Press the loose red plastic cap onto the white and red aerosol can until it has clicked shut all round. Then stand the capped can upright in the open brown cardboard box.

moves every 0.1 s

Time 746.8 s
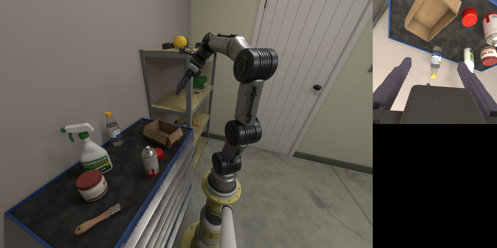C531 R491556413443582508496507400080e545517339

hold
R499502499502497500500
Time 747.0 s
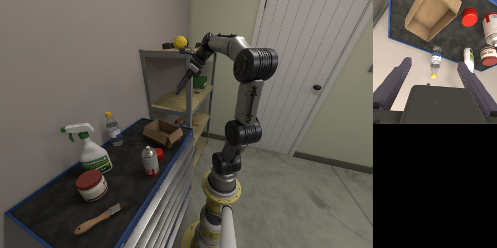C531 R491556413443582508497508400080e545517339

R499504498504493499500
R497508497507487498500
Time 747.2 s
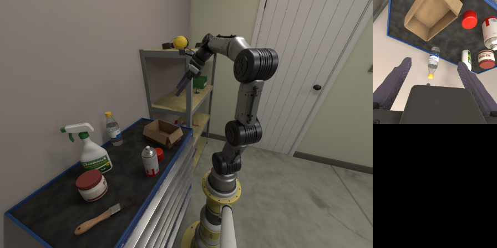C531 R491557413443582507504512401080e545517338

R496512495511481497500
R494516493516474496500
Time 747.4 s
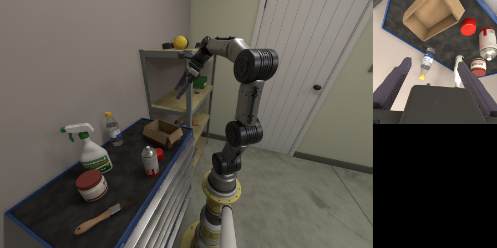C531 R490560412444583506521521404080e545517338

R493519491519467495500
R492522489521462495500
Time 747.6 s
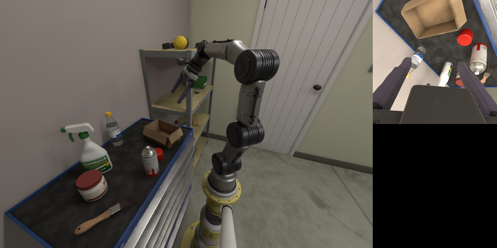C531 R488564410446584504546533417080e545518338

R492523488522459496500
R491524488522458496500
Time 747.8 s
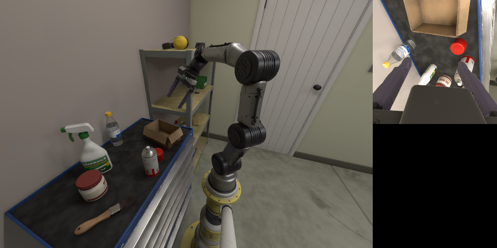C531 R486570407448585501569543442080e546518338

R491524488522457496500
R491523488522457497500
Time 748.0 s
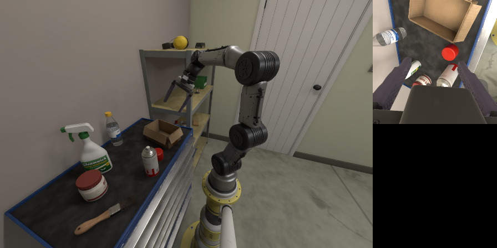C531 R484575404450587499584548475080e546518338

R491524488521457498500
R491523488520457498500
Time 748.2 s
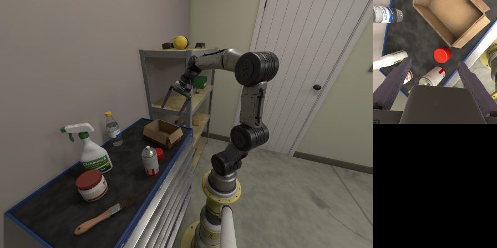C531 R482580402452588497587548510080e546519339

R492523488520456499500
R492523488520456500500
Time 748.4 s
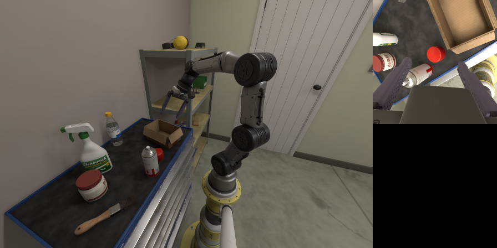C531 R480585399454589495578543545080e546519340

R491524488519456500500
R491524488518456500500
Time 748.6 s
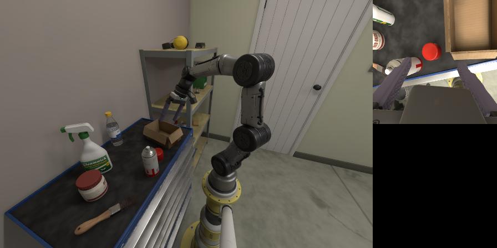C531 R479589397456589493564537567080e546520341

R491524488518455501500
R492524489517455502500
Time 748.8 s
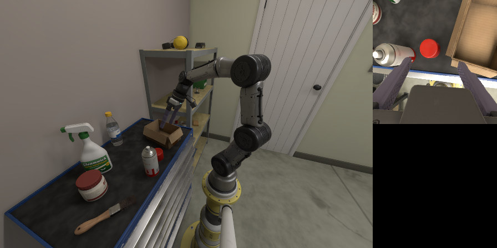C531 R476596394459590490529524593080e545520343

R492523490516457502500
R493521491514461502500
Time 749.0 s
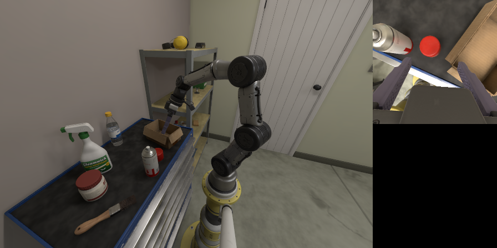C531 R475600392460591488506515599080e543521345

R494518493512466502500
R495516495509474502500
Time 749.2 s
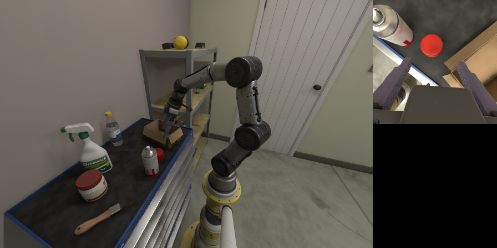C531 R473605390463592486475504597080e542522347

R495514495506482502500
R494520494503490501500
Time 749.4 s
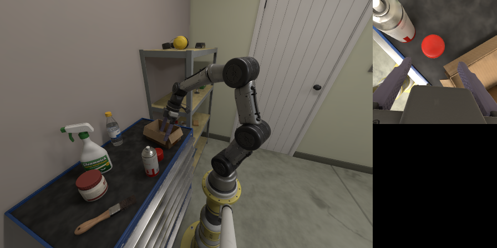C531 R472608389463592485464500593080e541522348

R492528493
R491529493
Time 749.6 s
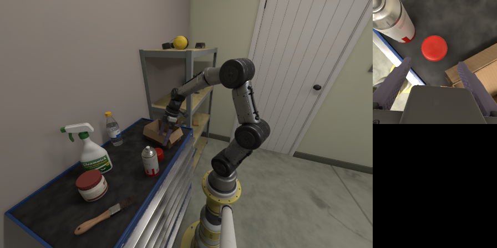C531 R470615387464592485463500593080e539523350

R493524495
R496515498
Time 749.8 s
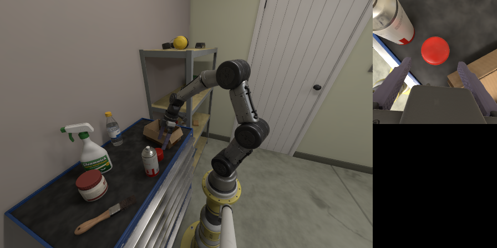C531 R469619387464592485463500593080e537524351

R498506499
R499501500
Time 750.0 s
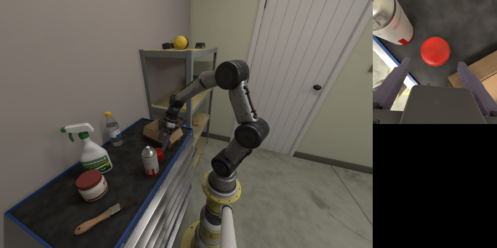C531 R469620386464592485463500593080e536525352

hold
hold
R498504499
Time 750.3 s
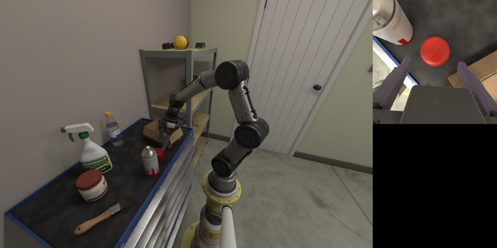C531 R469620386463592485463500593080e536525352

R495511498
R492519496
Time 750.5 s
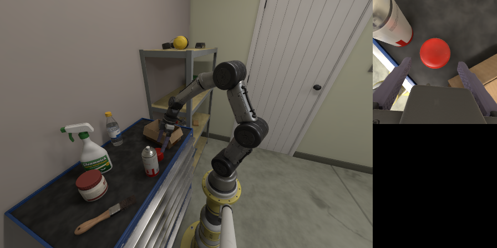C531 R467624386464592485463500593080e535525353

R490525496
R489526496
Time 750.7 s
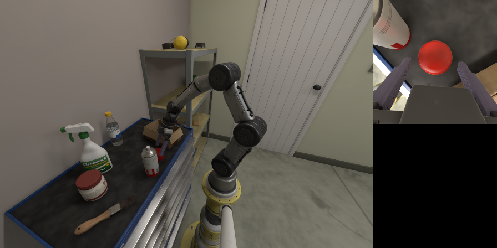C531 R465629385464592485463501593080e532527355

R490525496
R492520497
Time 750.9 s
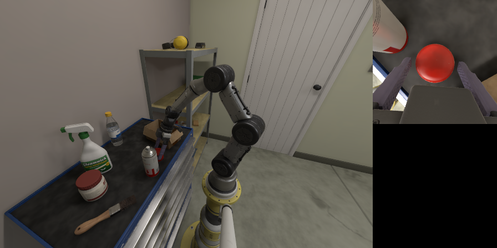C531 R463635384464592485463501593080e528529358

R494515497
R497508498
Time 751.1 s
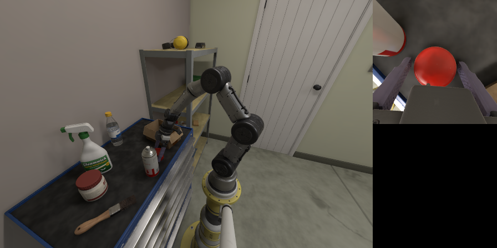C531 R462637384464592485463500593080e526530359

R499503499
hold
R500500500
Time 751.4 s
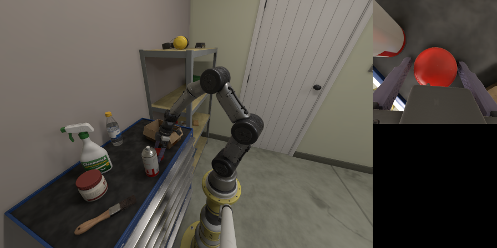C531 R462638383464592485463500593080e526530359

R500500500500500500496
hold
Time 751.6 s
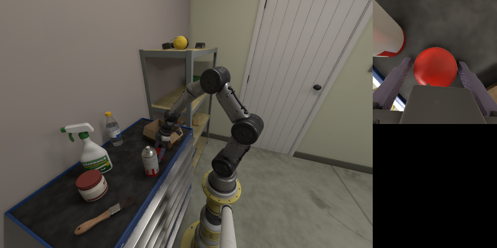C531 R462638383464592485463500593076e526530359

hold
R500500500500500500496
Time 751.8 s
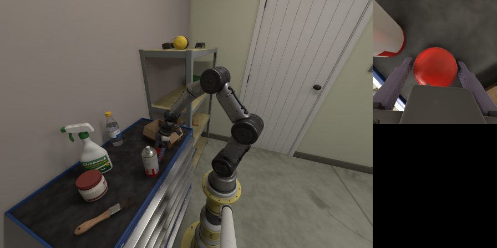C531 R462638383464592485463500593072e526530359

hold
R500500500500500500496
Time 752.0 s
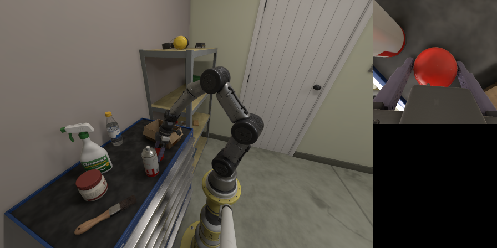C531 R462638383464592485463500593068e526530359

hold
R500500500500500500496
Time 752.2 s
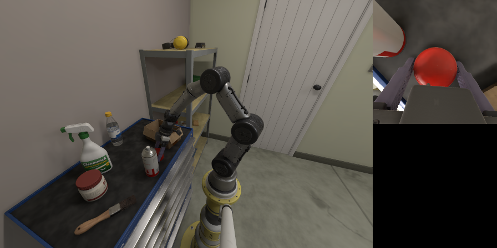C531 R462638383464592485463500593066e526530359

hold
R500500500500500500496
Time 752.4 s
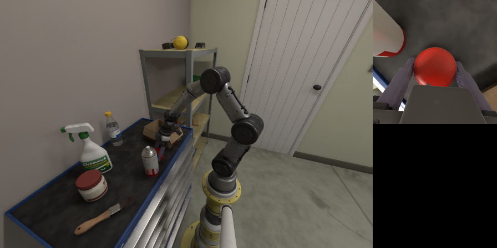C531 R462638383463592485463500593064e526530359

hold
R500500500500500500496
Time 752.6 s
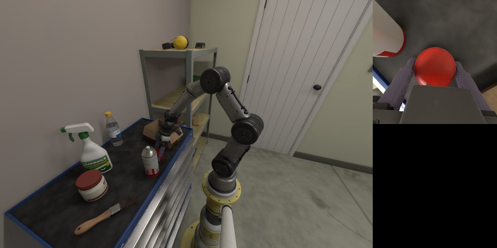C531 R462638383463592485463500593062e526530359

hold
R500500500500500500496
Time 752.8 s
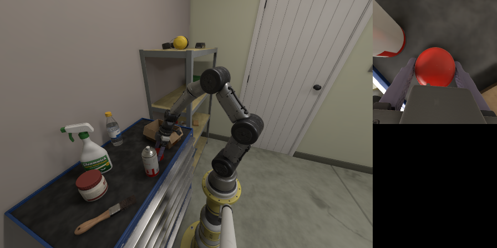C531 R462638383463592485463500593061e526530359

hold
R500500500500500500496
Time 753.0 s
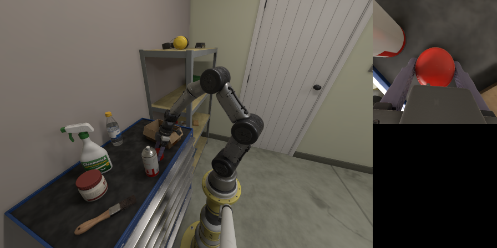C531 R462638383463592485463500593059e526530359

hold
R500500500500500500496
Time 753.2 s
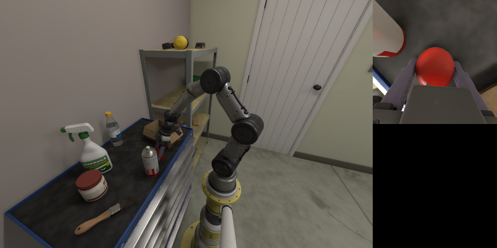C531 R462638383463592485463500593058e526530359

hold
R500500500500500500496
hold
R503495500500500500506
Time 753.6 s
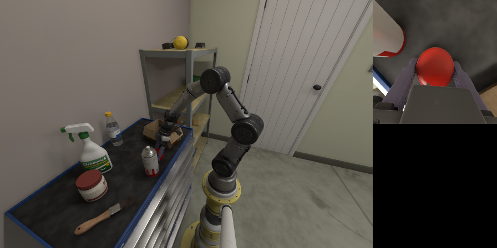C531 R462638383463592485463500593057e526530359

R507488500
R513477498
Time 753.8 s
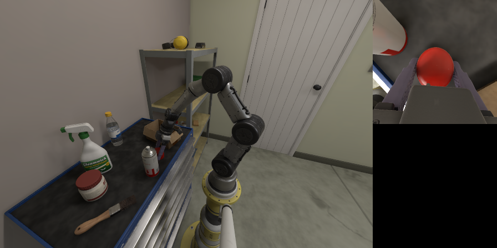C531 R463635383463592485463500593056e528529358

R519467497500500500506
R521463496500501500500
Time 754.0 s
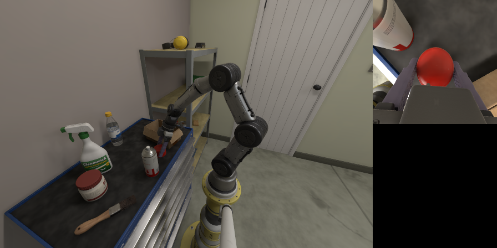C531 R467628383463592485463500593056e534527353

R520464495500503499500
R520462492500507499500
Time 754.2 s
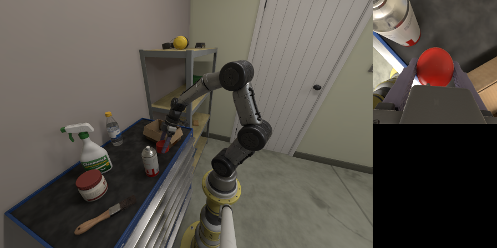C531 R471620382463592486465500594056e540524348

R521459490500512499500
R520457486500514499500
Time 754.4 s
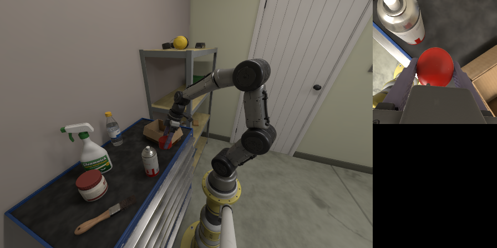C531 R476611379462592490473500596056e548523340

R517458481500514499500
R509464476500513499500
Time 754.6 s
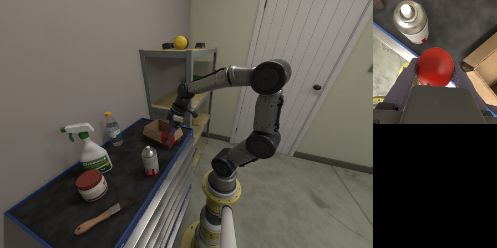C531 R480602375462592494484499599056e557523333

R500471474499511500500
R487481474499511500500
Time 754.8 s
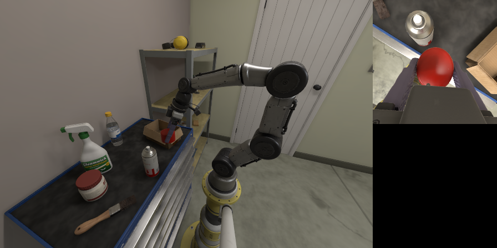C531 R480595370462592498492499600056e564524331

R474489475499512500500
R465497479499512500500
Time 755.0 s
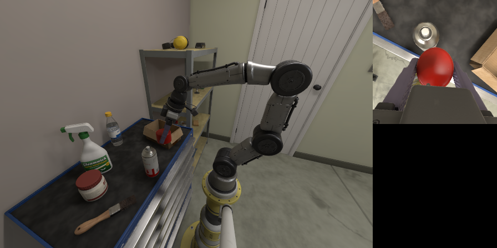C531 R477593366462593500499499600056e565523336

R461502485499512501500
R466505491499510502500
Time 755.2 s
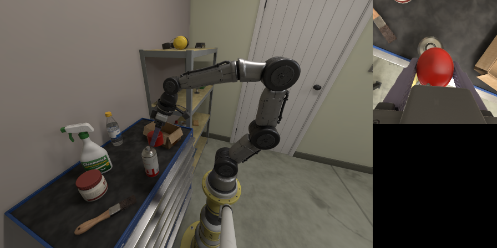C531 R467593361462593504510500599056e560522341

R475504496500507502500
R486502499500504501500
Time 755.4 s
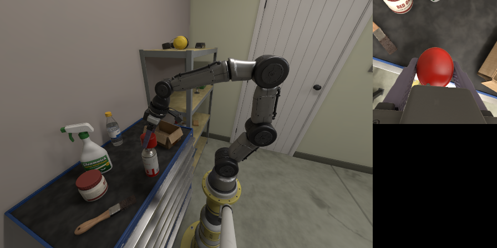C531 R461594360461592506516500599056e555521343

R495501500
hold
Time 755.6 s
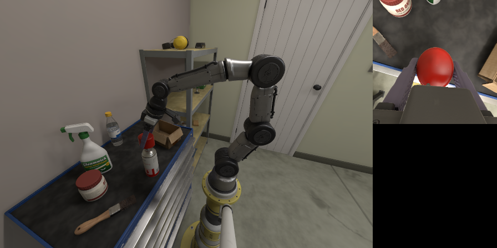C531 R459594360461592507517500599056e554521343

hold
R500501500
R500508500
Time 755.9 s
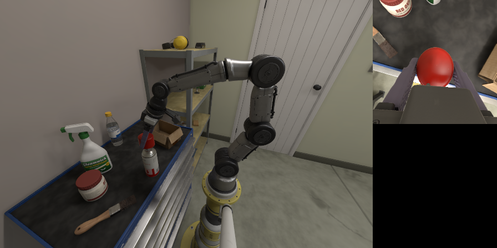C531 R459594360461592507517500599056e554521343

R500516500
R501520500
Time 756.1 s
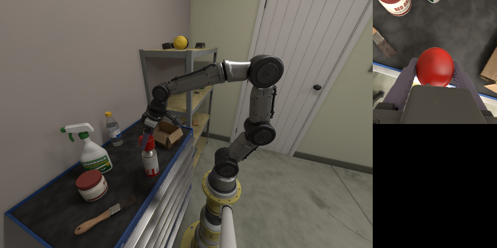C531 R459598360461592507517500599057e553521343

R501520500
R500516500500500500506
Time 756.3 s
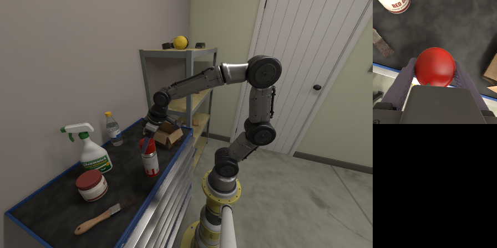C531 R460602360461592507517500599060e552521344

R500511500500500500506
R501510500500500500506
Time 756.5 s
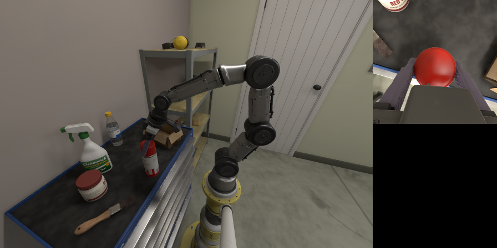C531 R460605360461592507517500599062e551522344

R501509499500500499506
R502509499500500498506
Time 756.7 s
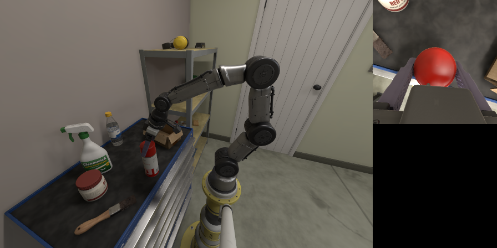C531 R459605360461592507517500599064e551522344

hold
R502509500499500499506
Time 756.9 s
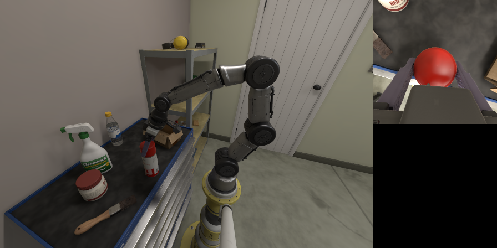C531 R459605360461592507517500599064e551522344

hold
hold
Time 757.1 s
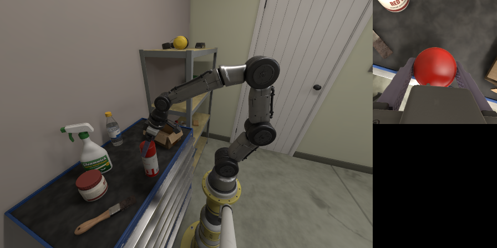C531 R459605360460592506517501599065e551522344

R502511499500500498490
R503513499500500497500
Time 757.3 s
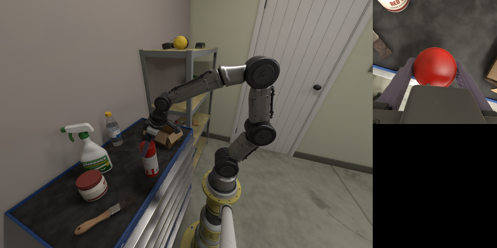C531 R459605360460592507517500599065e551522344

R503514499
R503516499
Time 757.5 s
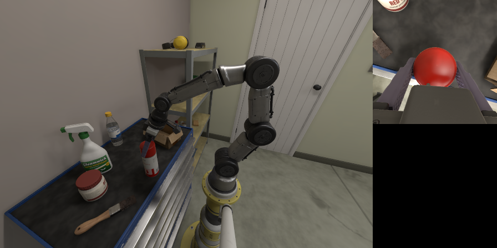C531 R459605360461592507517500599065e551522344

R504517499499500497500
R504519499
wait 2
R503512499500500498500
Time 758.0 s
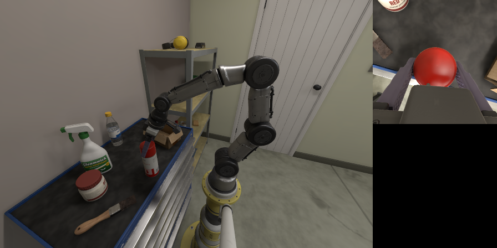C531 R459605360461592507517500599065e551522344

R502505500500500499500
R501499500
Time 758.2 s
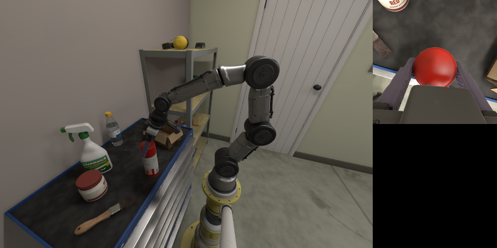C531 R460605360461592507517500599065e551522344

R500493500500500500500
R499487500
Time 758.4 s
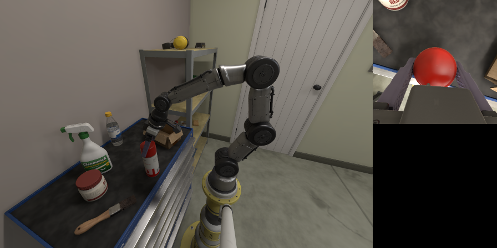C531 R460604360462592507517500599065e551522344

R499484500
R500490500
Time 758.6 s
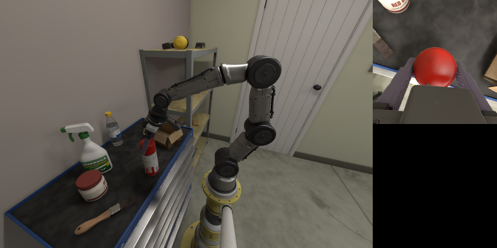C531 R460601360461592507517500599065e552521344

R500495500
hold
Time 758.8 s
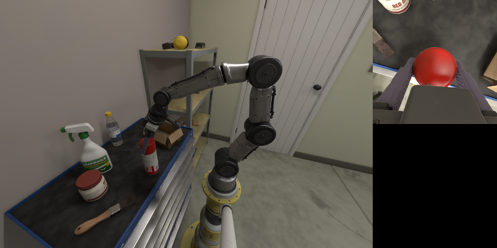C531 R460600360461592507517500599065e553521344

hold
hold
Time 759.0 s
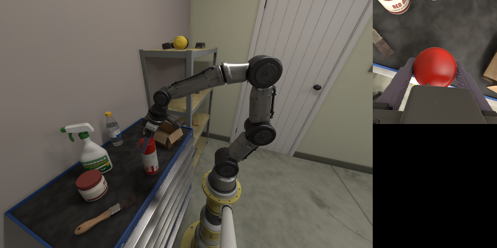C531 R460600360461592507517500599065e553521344

R500490502500502500500
R500480506500505499500
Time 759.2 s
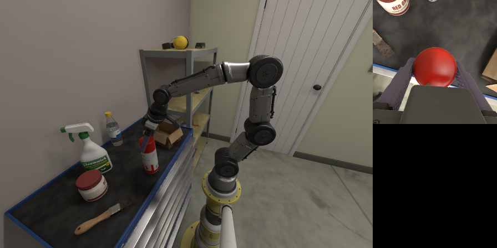C531 R460597360461592508519500598065e553521343

R501471517500508499500
R502466529500510500500
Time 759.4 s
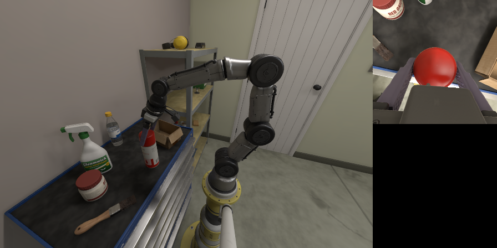C531 R460591365463592510526500597065e553520343

R503466539500512500500
R503470545500513499500
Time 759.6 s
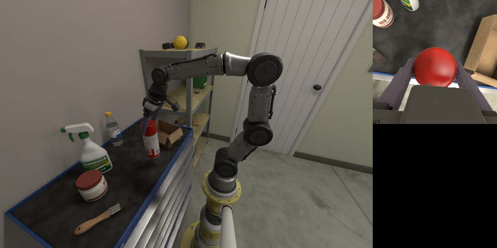C531 R461584374464593513535500594065e552520342

R503475550500513500500
R503479552501513500500
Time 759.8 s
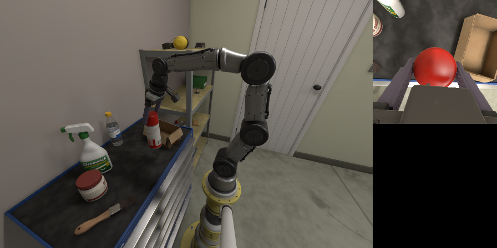C531 R461579385466593516543501590065e549519342

R503483554501513500500
R503487555501513500500
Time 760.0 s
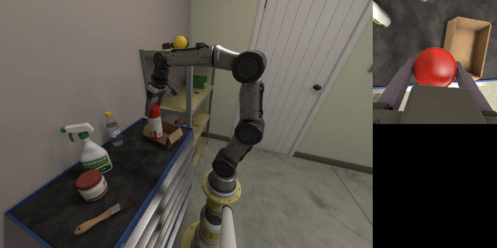C531 R462575397468593519552500585065e545518344

R503491555501513501500
R503494555501513501500
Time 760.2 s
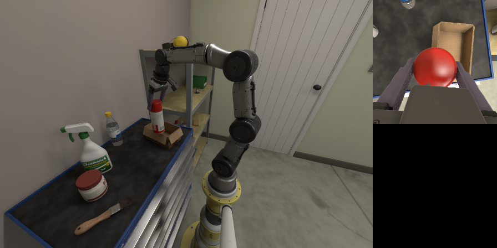C531 R463574409469592523560500580065e540518348

R503500552501513501500
R503505547501511500500
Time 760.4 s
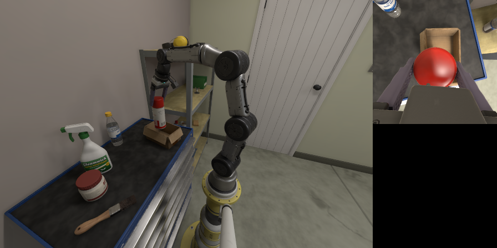C531 R463574418471592525566501575065e535519352

R502508535501508500500
R501509521501506501500
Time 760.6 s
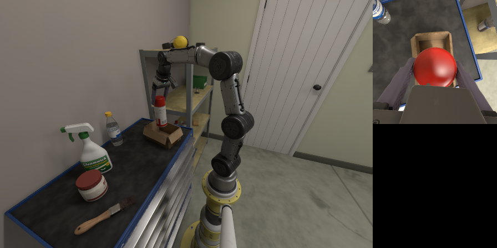C531 R464576426473592527571500571065e532519357

R500505509
R500501502
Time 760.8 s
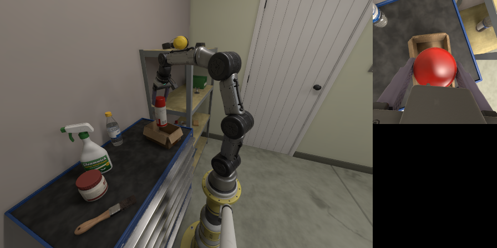C531 R464577428473592529572500569065e531520357

hold
hold
hold
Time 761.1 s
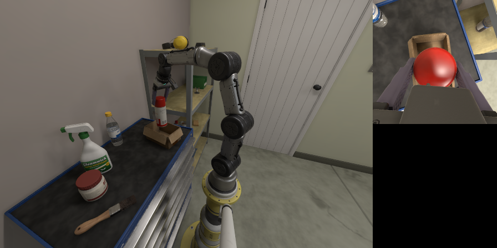C531 R464577428473592529572500569065e531520357

R500507499
R500516500
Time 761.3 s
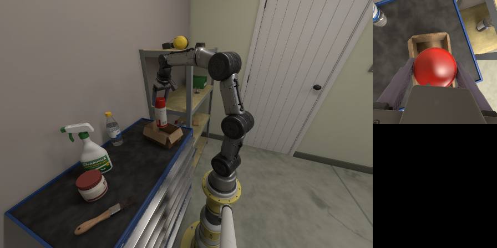C531 R464580428473592528572500569065e531520357

R500525500
R500530500
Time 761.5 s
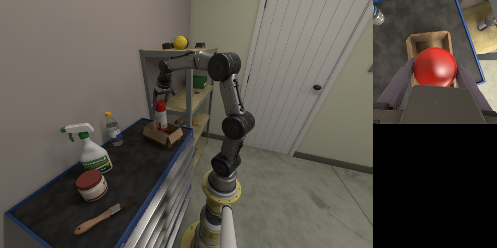C531 R464586428472592529572500569065e531520358

R500533499
R500533499
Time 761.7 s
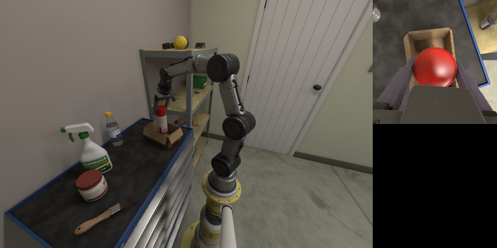C531 R464593428472592529572500569065e531521358

R500530500
R500524500
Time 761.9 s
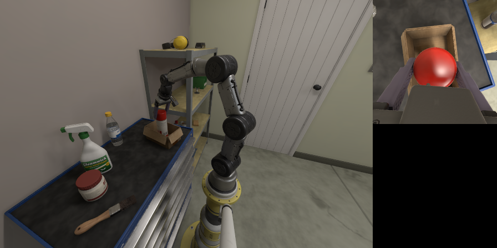C531 R464600428472592529572500569065e530522359

R501517500
R501510500
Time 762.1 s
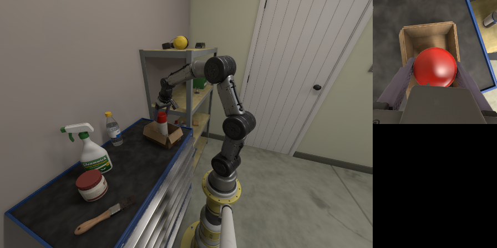C531 R464603428472592529572500569065e529523360

R500504500
hold
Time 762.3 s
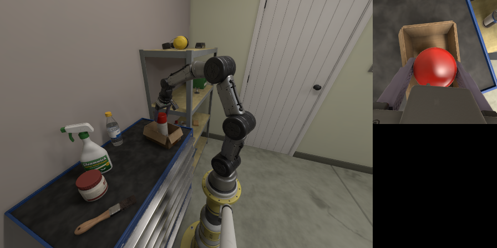C531 R464604428473592529572500569065e529523360

hold
R500502500500500500515
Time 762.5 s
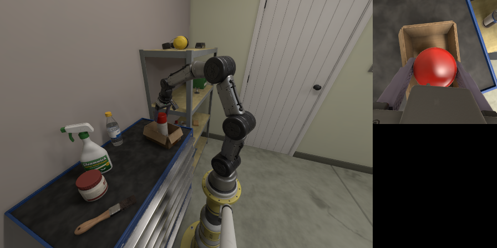C531 R464604428473592529572500569065e529523360

hold
hold
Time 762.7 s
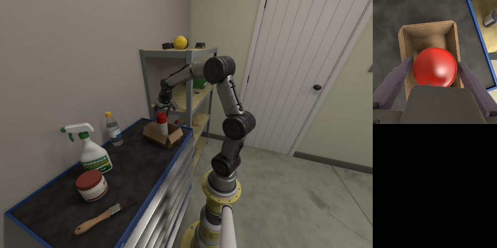C531 R464604428473592529572500569080e528523360

hold
R501498499
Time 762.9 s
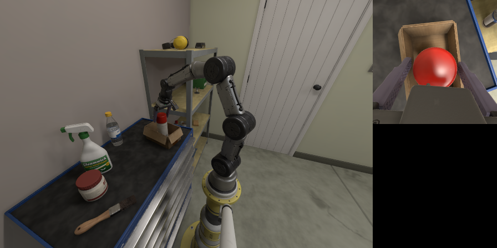C531 R464604428473592529572500569080e528523360

R503491497
R505482494
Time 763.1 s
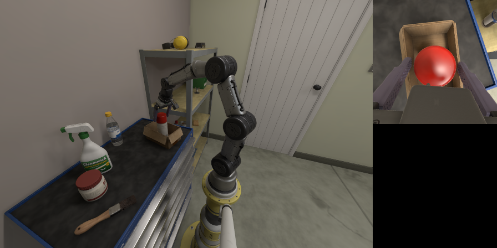C531 R465601427473592529572500569080e529522360

R508471491
R512464488
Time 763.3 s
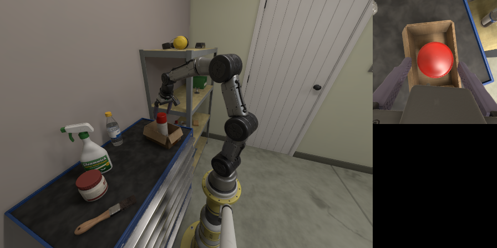C531 R467594425473592529572500569080e532521357

R517464482
R520470479
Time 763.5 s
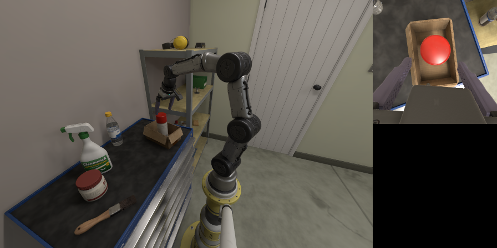C531 R471587421472592529572500569080e537520352

R518478481
R513487486
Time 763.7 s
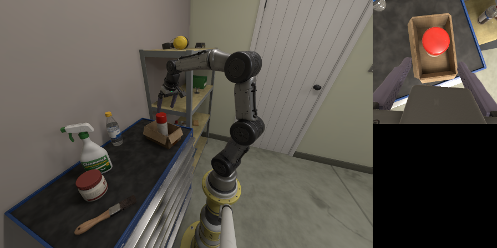C531 R474583417472592529572500569080e541519347

R507494493
hold
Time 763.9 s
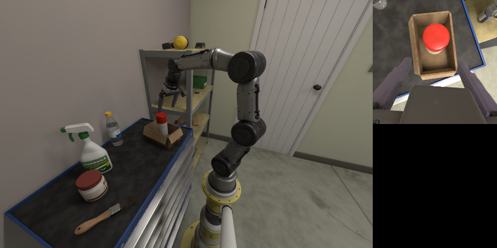C531 R476582416473592529572500569080e543519345

R500501500
hold
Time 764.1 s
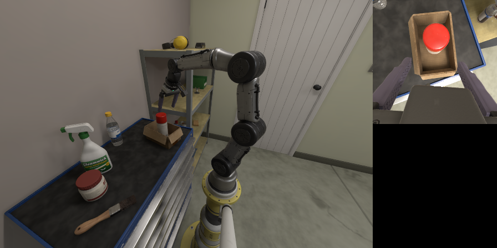C531 R476582416473592529572500569080e543519345

hold
R500500500
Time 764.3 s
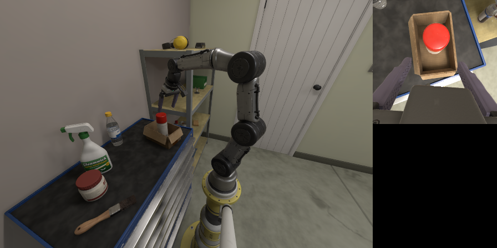C531 R475582416473592529572500569080e543519345

hold
hold
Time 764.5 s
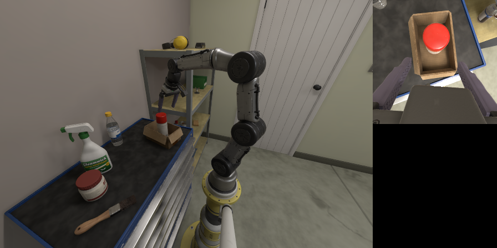C531 R476582416473592529572500569080e543519345

done
